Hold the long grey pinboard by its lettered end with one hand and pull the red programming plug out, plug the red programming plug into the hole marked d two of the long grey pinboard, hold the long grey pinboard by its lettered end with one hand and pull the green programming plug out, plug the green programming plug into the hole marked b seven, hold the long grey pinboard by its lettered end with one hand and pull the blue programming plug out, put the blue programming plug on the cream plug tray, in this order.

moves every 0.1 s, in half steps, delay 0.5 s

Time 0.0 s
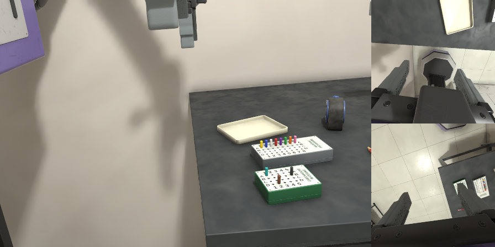C521 R497510353500600500510500600094e417431361 L501534469500600500490500400094e439434504

hold
R500504500 L500504500
R500516500e500516500 L500516500e500516500
R500532500e500532500 L500532500e500532500
R500550500e500548500 L500550500e500548500
R500566500e501556499 L500566500e504558499
R500568500e501558499 L500568500e504560499
R500564500e501558499 L500564500e501560499
R500558500e500558500 L500558500e500558500
R499558501e500558500 L500558500e500558500
R499556501e500558500 L500556500e500558500
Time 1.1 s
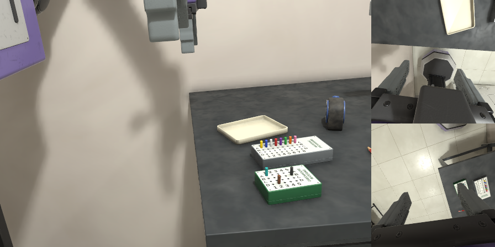C521 R497514353500600500510500600094e417435361 L501538469500600500490500400094e440438504

R500556500e500558500 L500556500e500558500
R500556500e500558500 L500556500e499558501
R500556500e500558500 L500556500e497558500
R500548500e499558501 L499548501e496556501
R500534500e497546503 L499534501e494544503
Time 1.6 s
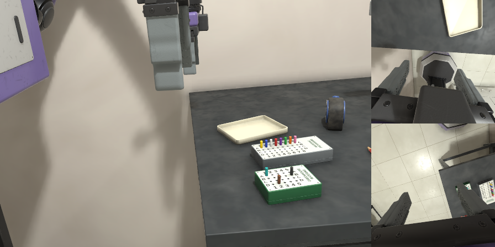C521 R497527353500600500510500600094e417446361 L501550469500600500490500400094e440449504

hold
hold
hold
L500502500
hold
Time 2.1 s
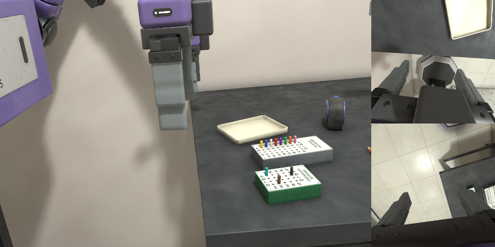C521 R497537353500600500510500600094e417457361 L501561469500600500490500400094e440460504

hold
hold
R503504506500492500500 L502496490497506494460
R510506513499480499500 L505490476493514487460
R519512523499462499500 L509480455486528477460
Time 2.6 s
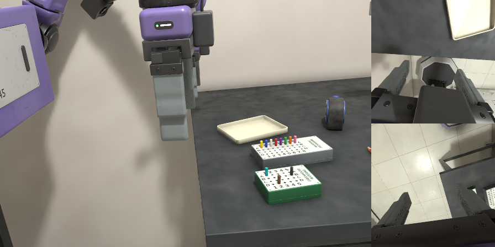C521 R497539353500600500510500600094e417460361 L501563469500600500490500400094e439464504

R528518534499444496500 L514472434479540464460
R539524546499424496500 L520462411471554453460
R546528556499410493500 L523456394467564443488
R551532562497400494500 L526450383464572437500
R554534565499394493500 L526446380462574434500
R555534566496392493500 L525448387463570438500
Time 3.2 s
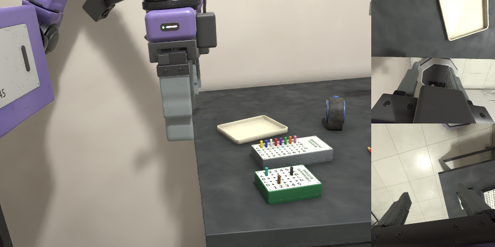C521 R498540354500600500502500600094e417461361 L502562466505600497485498401054e438463505

R555534566496392493500 L522454401467562446500
R554534568495394491500 L517464423473548457500
R552534566493394493500e548536512 L512474444481534469500
R555532566493394493500e549538516 L506484466488520481500
R554532565492394491500e549538519 L503492483493510490500
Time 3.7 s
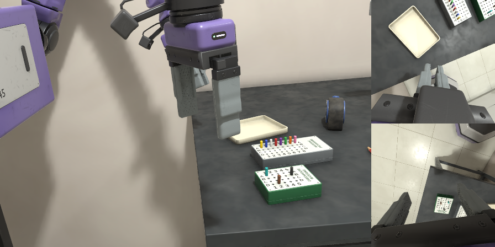C521 R506546364503600500447502585094e424465359 L507554447532590470445492417013e435462511

R555534566492394491500e549542519 L502496493
R552534566492392491500e548544521 L500500497499502499500
R552534566490392493500
R552534566489392491500 L500500500
R555534566487394490500
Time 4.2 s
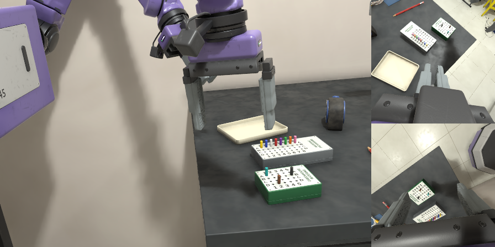C521 R516552377508600500405507530094e433472360 L510547433542572445421499439013e439466518

R555534566486394491500
R555532566485394490500
R554534565483394491500
R554534565485394490500
R552534566483396491500
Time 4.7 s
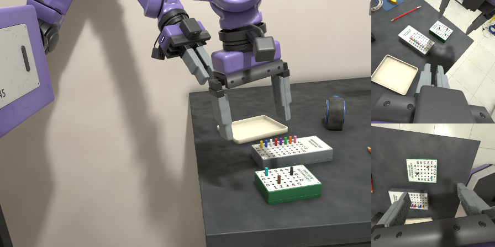C521 R526558389512599501409511460094e443481364 L510547432542571443420500441013e440466519

R550530560485404490500
R543526553486416491500
R535520542490434493500
R525514529492452494500
R514508517496472496500
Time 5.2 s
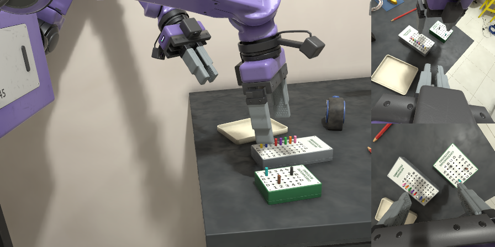C521 R537565402516599502458509410094e451492372 L510547432542571443420500441013e440467519

R507504510
hold
hold
hold
R503510500500500500496
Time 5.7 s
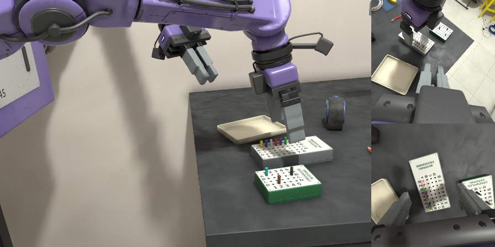C521 R545570412520598503511501401094e456504381 L510547432542571443420500441013e440467519

R506522500
R510540502
R513552502
R511558503
R510554502
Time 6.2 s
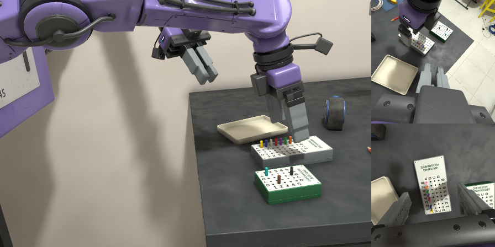C521 R546570413521598504516500401094e456505382 L510547432542571443419500441013e440467519

R507544502
R504534501
R503522500
hold
hold
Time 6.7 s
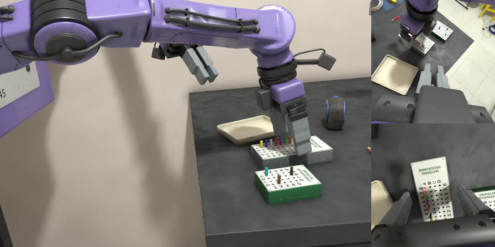C521 R547578413520598504516500401090e458511384 L510547432542571443420500441013e440467519

hold
hold
R500500500500500500460
R500500500500500500460
R500500500500500500460
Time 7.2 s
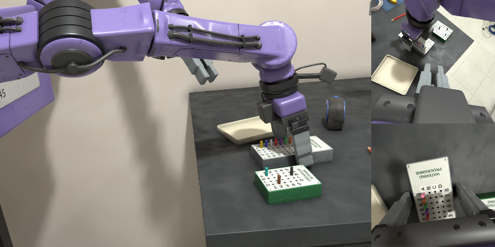C521 R548584413520598504516500401090e458516386 L510547432542571443419500441013e440467519

R500500500500500500490
R500496500500502500490
R499492501500502500490
R492486500500510500500
R477478500500524500500e492446483
R458478496500546500500
R434482494500570500500
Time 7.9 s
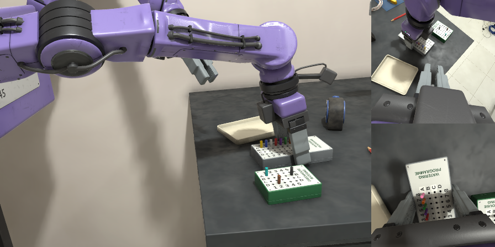C521 R548584413520598504516500401070e458516386 L510547432542571443419500441013e440467519

R415490493500590500500
R405494491500600500500
R404498493501604501500
R407500493500602503500
R418506493500588503500e476448518
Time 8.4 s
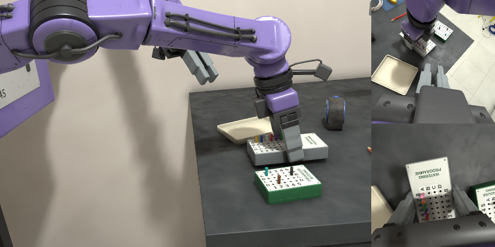C521 R545581413521598501502500400070e457510384 L510547432542571443419500441013e440467519

R436512495499568501500
R458516496499544501500
R477518500
R492514500
R497508500500504500500
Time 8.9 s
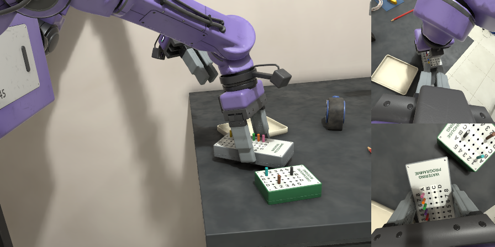C521 R528581412517598489442501419070e452493381 L510547432542571443419500441013e440467519

hold
hold
hold
hold
R500500500500500500512
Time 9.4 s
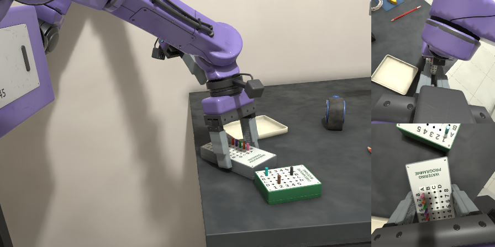C521 R521584411513598484423500436070e450489383 L510547432542571443419500441013e440466519

hold
hold
hold
R501500499501500501500
R503500497507500504500
R506500492514500512500 L501502499
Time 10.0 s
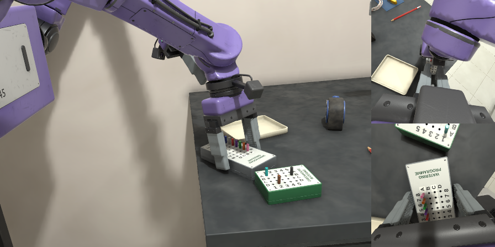C521 R521584411513598484423500436082e450489383 L510547432542571443419500441013e440466519

R510500487524500519500 L504508493
R515500480531500526500 L510520485
R519500476538500530500 L516534476
R517500475540500533500 L522544468
R517500475540500533500 L526554464
R516498479536500529500 L529556458
R513498485529502522500 L529560458
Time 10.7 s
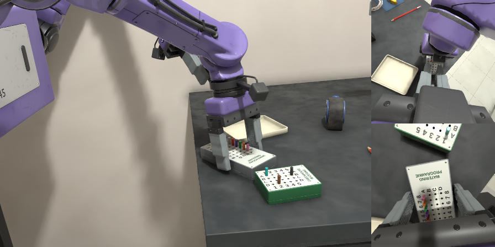C521 R522584411509599489423500436082e451491380 L510547432542571443419500441013e440467518

R509498492520500515500 L529560458
L526556461
L523548466
L519538473
L513524482
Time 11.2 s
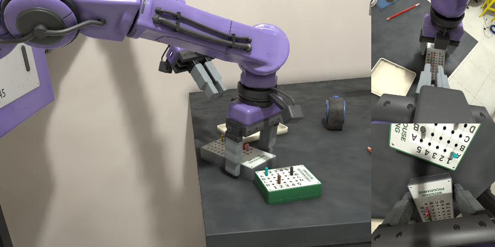C521 R525584406488598514423499436082e456504373 L514555426542571443419500441013e446470511

R499500499
hold
hold
hold
R500500500500502500460 L500510500
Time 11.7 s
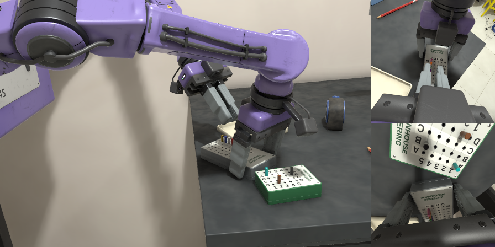C521 R526584405482596522423500436082e457510373 L520566419542571443419500441013e453476501

R500500500500502500460 L501522501
R500500500500500500460 L501532501
L501536501
L499532501
R500500500500500500460 L499524501
R500500500500500500490
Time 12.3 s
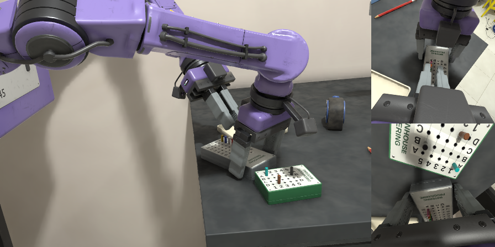C521 R526584405482596522423500436082e457510373 L521567418542571443420500441013e454478500

R500502500500500500490
R500502500500500500490 L500502500
hold
hold
hold
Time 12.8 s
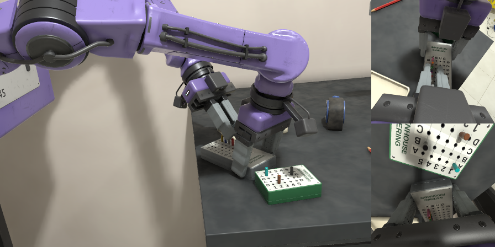C521 R526584405482596522423500436070e457510373 L521573418542571443419500441013e456480498

hold
L500500500500500500487
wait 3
L500498500
L500496500
L500492500
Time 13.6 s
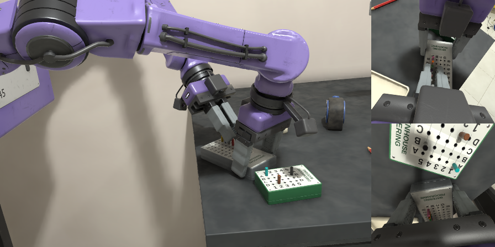C521 R526584405482596522423500436070e457510373 L521574418542571443420500441004e456480497

L500484500
L500476500
L500468500
L500468500
L500472500
L494482500500504500500
L484490498500508500500
L469498497500514500500
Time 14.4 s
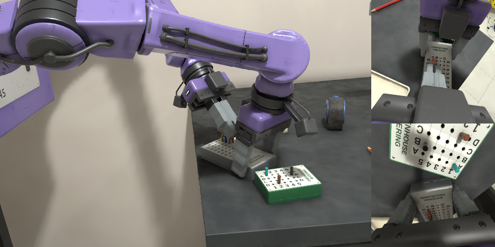C521 R526584405482596522423500436070e457510373 L521572418542571443420500441004e456480498

L453502495500518500500
L451506495500520500500
L458508494500518500500
L472506497
L484506498
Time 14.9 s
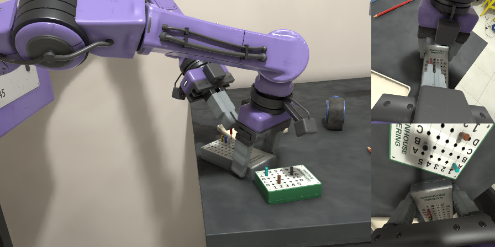C521 R526584405482596522423500436070e457510373 L519568418541571442418500442004e455478501

hold
hold
hold
L500502500
L500504500
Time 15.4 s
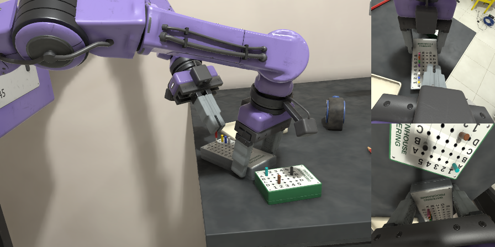C521 R526584405482596522423500436070e457510373 L512569417535571438413500451004e455479505

L500508500
L500512500
L500514500
L500516500
L500518500
L500520500
L500522500
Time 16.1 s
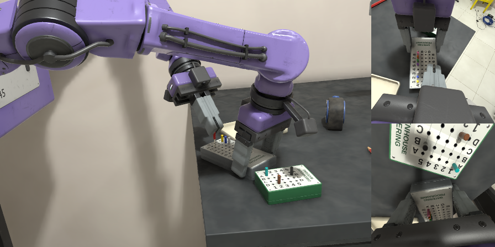C521 R526584405482596522423500436070e457510373 L511569417534571438412500452004e456479506

L500522500
L500518500
hold
L500510500
L500500500
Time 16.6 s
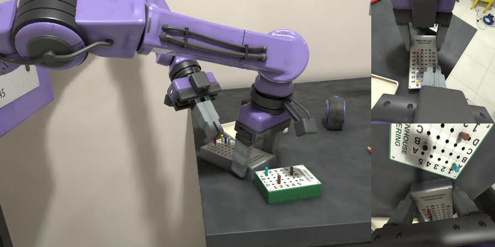C521 R526584405482596522423500436070e457510373 L511572417534571438412500452004e456480504

hold
hold
hold
L500500500500500500510
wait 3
L500498500
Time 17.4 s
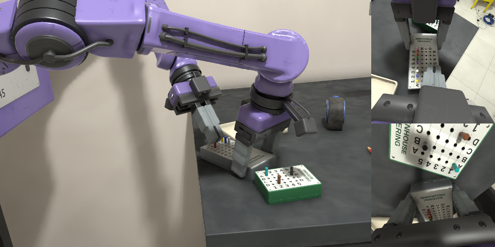C521 R526584405482596522423500436070e457510373 L511574417534570438412500452004e457481504

L500494500
L501488499
L509482497500498500500
L518478496500494500500
L538482491500488500500
L554488487500484500500
L563498484499482501500
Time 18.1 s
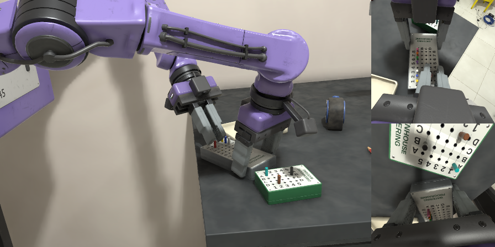C521 R526584405482596522423500436070e457510373 L511574417534570438412501452014e457481504

L558504486500482500500
L543512489500486500500
L526518495
L511520497
L506518500500498500500
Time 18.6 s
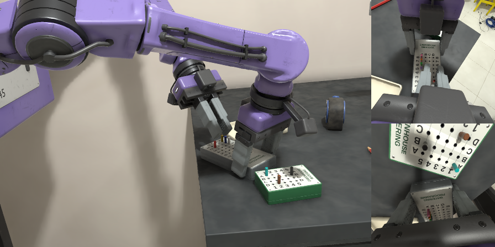C521 R526584405482596522423500436070e457510373 L516571416537570440415500448014e456480502

hold
hold
hold
hold
L500500500500500500486
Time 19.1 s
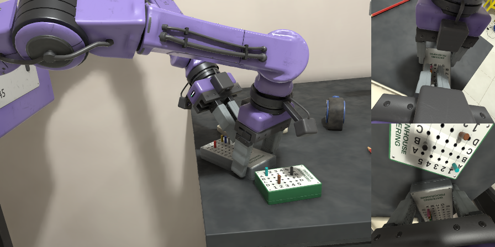C521 R526584405482596522423500436070e457510373 L524573414542571443419500441014e458482496

hold
hold
hold
hold
L500498500
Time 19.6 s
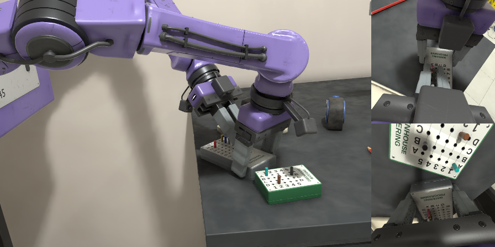C521 R526584405482596522423500436070e457510373 L524574414542571443419500441012e458483495

L500494500
L500488500
L500480500
L500472500
L500468500
L500472500
L499478499
L499488490500506500500
L496496482500512500500
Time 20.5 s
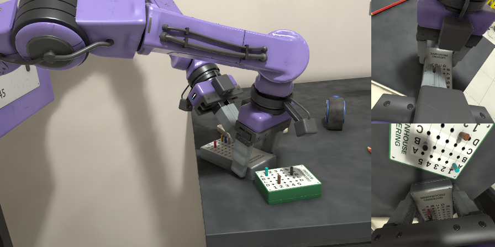C521 R526584405482596522423500436070e457510373 L524574414542571443419500441004e458483495

L498502477500514500500
L498506480500514500500
hold
L499504493
hold
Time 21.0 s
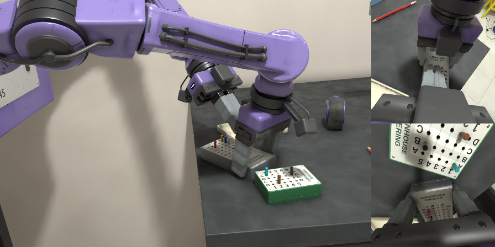C521 R526584405482596522423500436070e457510373 L524568414542571443419500441004e457481497

hold
hold
L501502501
L501506501
L503508500
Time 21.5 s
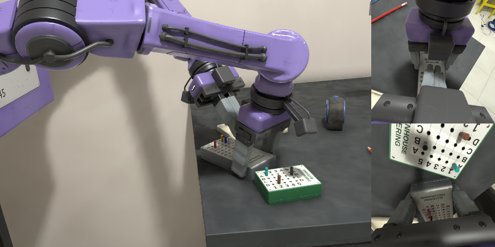C521 R526584405482596522423500436070e457510373 L523569410537571440415500447004e460485500

L503510500
L500512500
L500514500
L500516500
L500516500
L500514500
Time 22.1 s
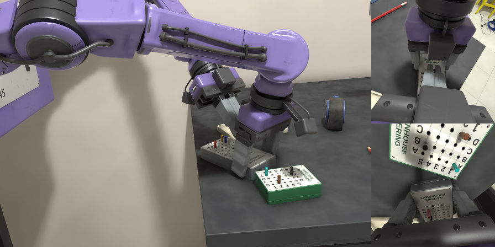C521 R526584405482596522423500436070e457510373 L523569410537571440415500448004e460485500

hold
hold
hold
hold
L500500500500500500510
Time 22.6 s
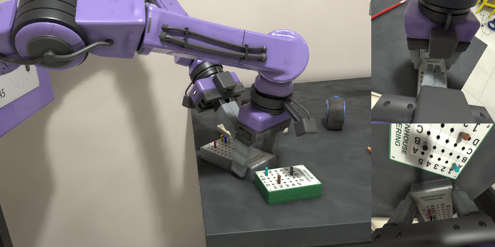C521 R526584405482596522423500436070e457510373 L523572410537570440415500448004e461487499

hold
hold
hold
L501496499
L501488499
L497484497
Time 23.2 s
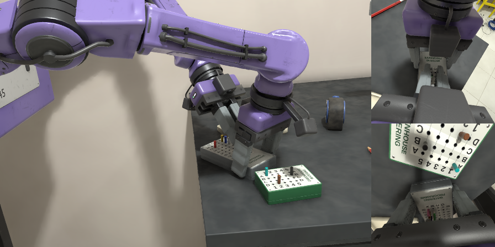C521 R526584405482596522423500436070e457510373 L523573410537571440415500448014e461487499

L490486496
L485492493
L486500491
L487508493
L493514496
L496518499
L500518500
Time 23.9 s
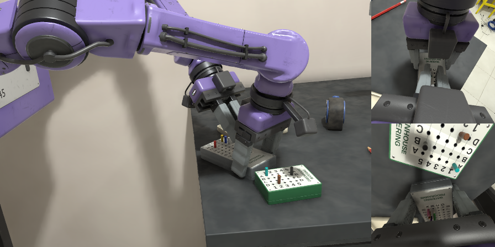C521 R526584405482596522423500436070e457510373 L523571410537570440415500448014e460486499

L500518500
L500516500
hold
hold
hold
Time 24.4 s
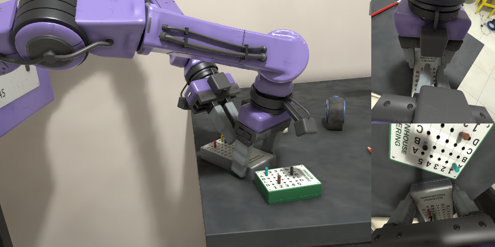C521 R526584405482596522423500436070e457510373 L521571409538570440415500447014e459485497

L500502500
L499496501
L496490510
L494482520
L489484541500498500500
L488488556500496500500
L483498563
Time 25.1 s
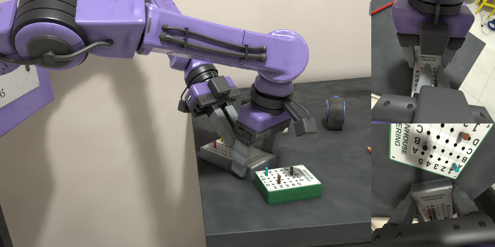C521 R526584405482596522423500436070e457510373 L521573409538570440415501447014e460485496

L485504559501496501500
L488514542
L494518525
L497522511
L500518503
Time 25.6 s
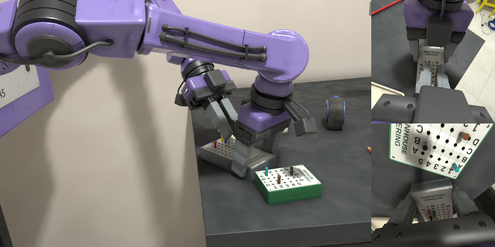C521 R526584405482596522423500436070e457510373 L519571415538570440415500447014e458482500

L500512500
hold
hold
hold
L500500500500500500486
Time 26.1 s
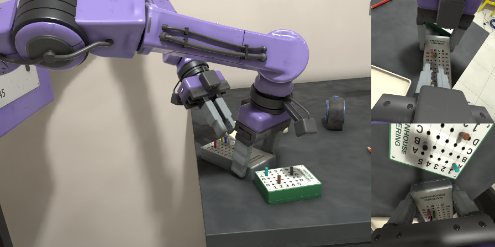C521 R526584405482596522423500436070e457510373 L517573421539571441416500445014e456480505

hold
hold
hold
hold
L500498500
L500494500
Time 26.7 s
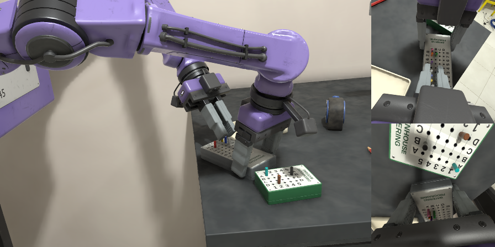C521 R526584405482596522423500436070e457510373 L517574421539571441416500445014e457481504

L501488501
L501480501
L501472501
L500468500
L500470500
L500476500
hold
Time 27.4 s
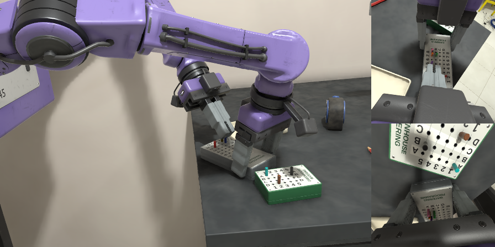C521 R526584405481596522423500436070e457510373 L517574421539571441416500445004e457480504

hold
hold
hold
R500502500500500500512 L500494500
L503488503500498503500
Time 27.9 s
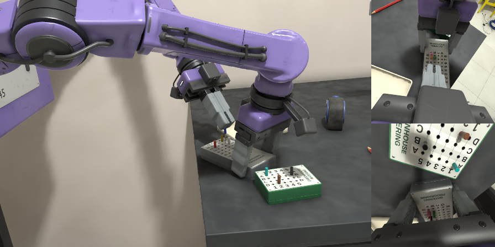C521 R526584405482596522423500436070e457510373 L517568422539571441416500445004e455478506

L507482510504490507500
L514482523508480514500e486482494
L522488540516464526500e482478478
L529498556523452536500e484482466
L534506567529442544500
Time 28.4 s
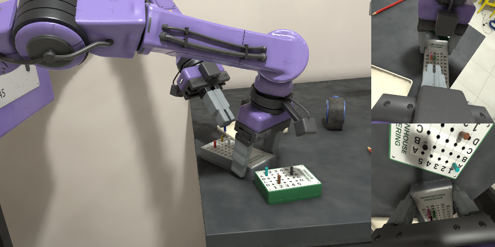C521 R526584405482596522423500436082e457510373 L517568422539571441416500445004e455478507

L537510576532438547500
R499500501496500496500 L537514578533436549500
R496500507490500493500 L535516580533434549500
R491498511482500484500 L534518578533436549500
R487498518474500478500 L531520573530440546500
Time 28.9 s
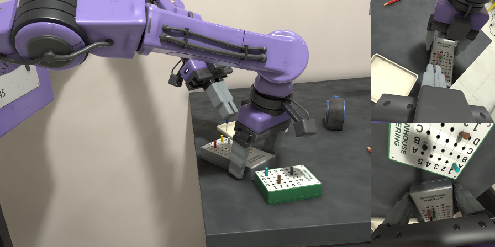C521 R526584405482596522423500436082e457510373 L520565426538579451425495434004e453475505

R483498522467500471500 L524526560525450537500
R480498525461500468500 L516532546518462527500
R480498525460500467500 L509534527511478517500
R481496524461500468500 L504530516
R485498520468500475500 L501522507503496503500
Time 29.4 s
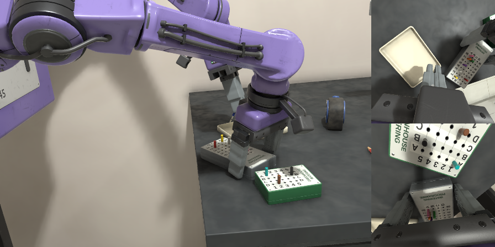C521 R526584406485597518423500436082e457508373 L527568441524596483462493408004e454477495

R490498513476500481500
Re489480532
hold
hold
hold
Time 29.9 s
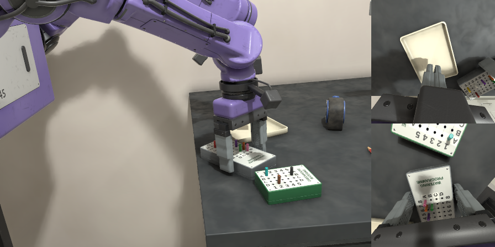C521 R523584410505600494423500436082e452494378 L531573450507600498486499401004e459486489

hold
L500506500500500500507
L500512500
L503522500
L504528499
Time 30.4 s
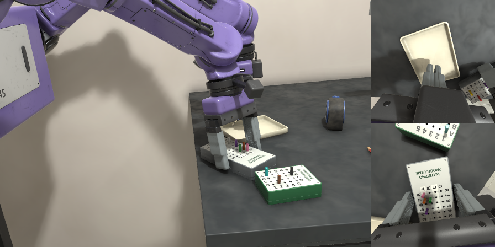C521 R521584411513598484423500437082e450489384 L531575450507600499487500401004e459487489

L507528499
L511526497
L514524497
L514524497
L511522500
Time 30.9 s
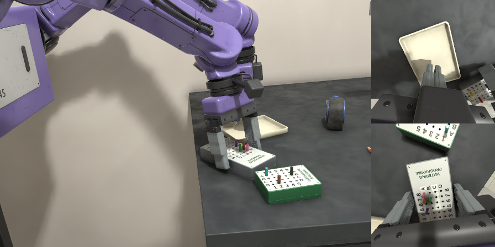C521 R521584412513598484423500436082e450489384 L531577450507600499486500401004e460488488

L508518500
hold
hold
hold
hold
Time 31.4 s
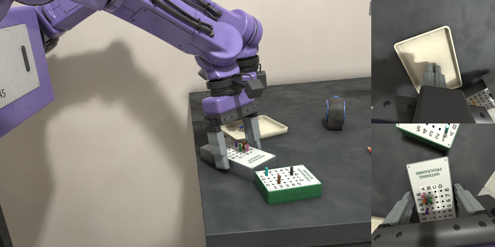C521 R521584412513598484423500436082e450489384 L533582450507600499487500401005e462492487

L500500500500500500512
hold
hold
hold
L500492500
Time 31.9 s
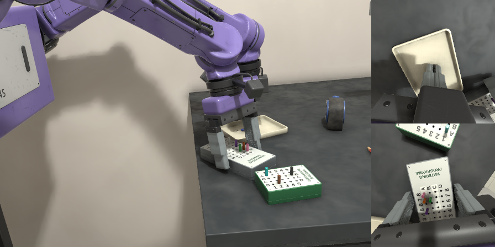C521 R521584412513598484423500436082e450489384 L534584450507600499487500401004e463494487

L500480500
L500456500
L499428499
L497402500
L497384500
L496384501
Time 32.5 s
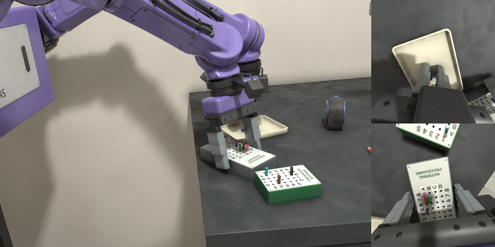C521 R521584412513598484423500436082e450489384 L534584450507600499486500401016e463494487

L496398501
L496426501
Le496490507
L499480499
hold
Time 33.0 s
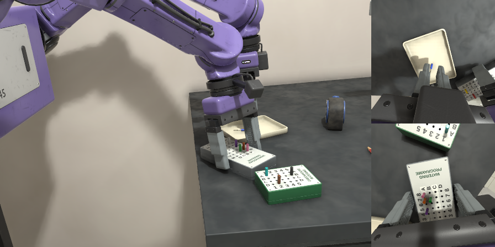C521 R521584412513598484423500436082e450489384 L534568450507600499487500401016e460488488

L500498500
hold
hold
R499500501500500500460
R499500501500500500460
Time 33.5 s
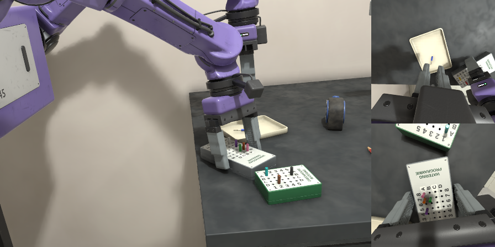C521 R521584412513598484423500436082e450489384 L533556450507600499486500401016e457483489

R499500501500500500460
R500500500500500500490
R500496500500500500490
R500492500500500500490
R508486500499490499500
R521480502499476499500
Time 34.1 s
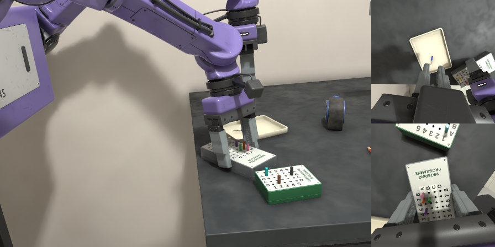C521 R521584412513598484423500436069e450489384 L533556450507600499486500401016e457483490

R542480504500452500500
R562484504500430500500
R581490506500412500500
R590496505501400499500
R592498506501396499500
R590500505501398499500
R579506504500412497500
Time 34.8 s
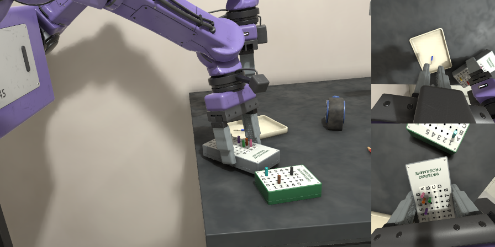C521 R524581412515598485429500429070e450490383 L533556450507600499487500401016e457483490

R561514503500432497500
R538518502500456497500
R521518502
hold
R503508503500496500500
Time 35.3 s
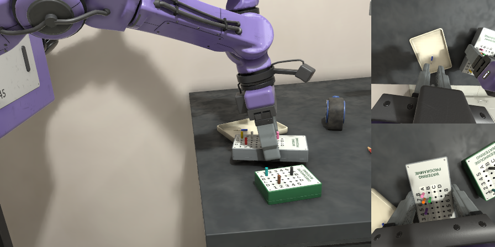C521 R540580413519598497484500401070e456503381 L533556450507600499486500401016e457483490

R501502501
hold
R500500500
hold
hold
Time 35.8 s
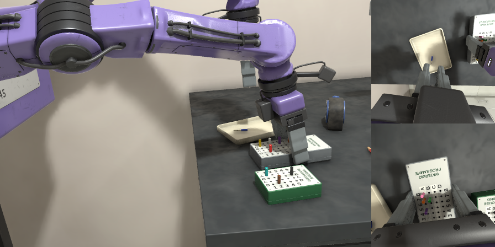C521 R548583414520598503515500401070e458515385 L533556450507600499486500401016e457483490

R500500500500500500520
hold
R500502500
hold
R500496500
R497488500
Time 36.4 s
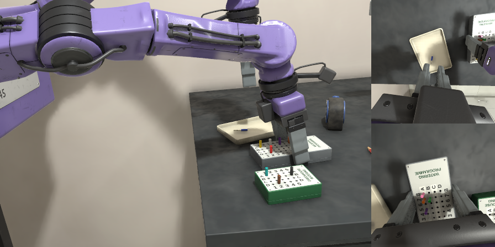C521 R548584414520598503516500401070e458516386 L533556450507600499486500401016e457483490

R494474500
R492456500
R489440497
R483426497
R476416495
R469408494e475416471
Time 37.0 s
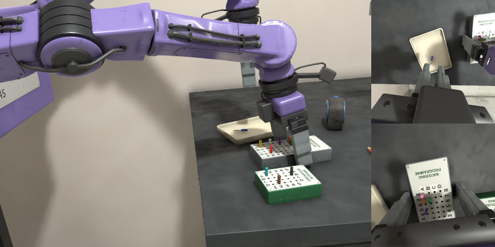C521 R548583414520598503516500401090e458516386 L533556450507600499487500401016e457483490

R462406492
R455406491500500500500
R456418492
R465434492
R476456495
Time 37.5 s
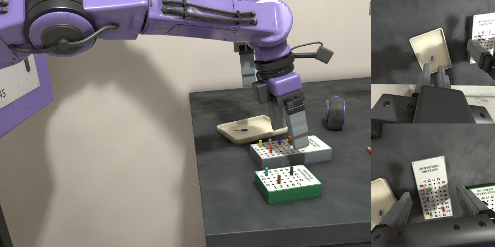C521 R546573413520598503516500401090e457506382 L533556450507600499486500401016e457483490

R487476498
hold
hold
hold
hold
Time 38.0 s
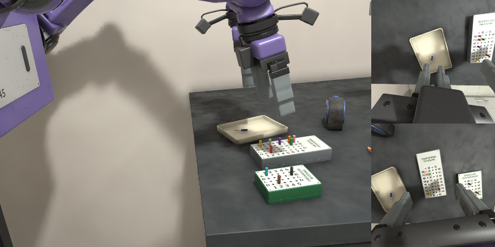C521 R538556412521598503516500401090e451491376 L533556450507600499486500401016e457483490

hold
hold
hold
hold
hold
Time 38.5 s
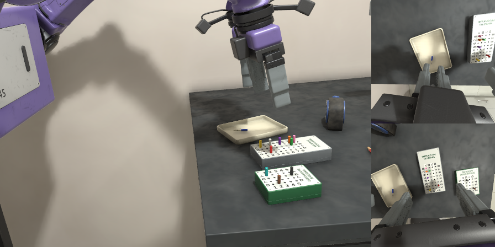C521 R537553412520598503516500401090e450489375 L533556450507600499486500401016e457483490

hold
hold
hold
hold
hold
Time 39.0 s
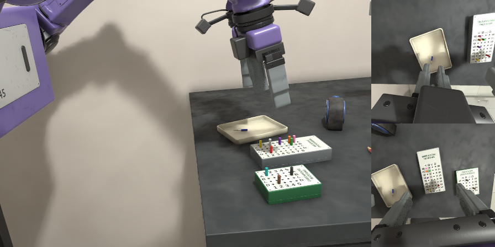C521 R537553412520598503516500401090e450489375 L533556450507600499486500401016e457483490

done
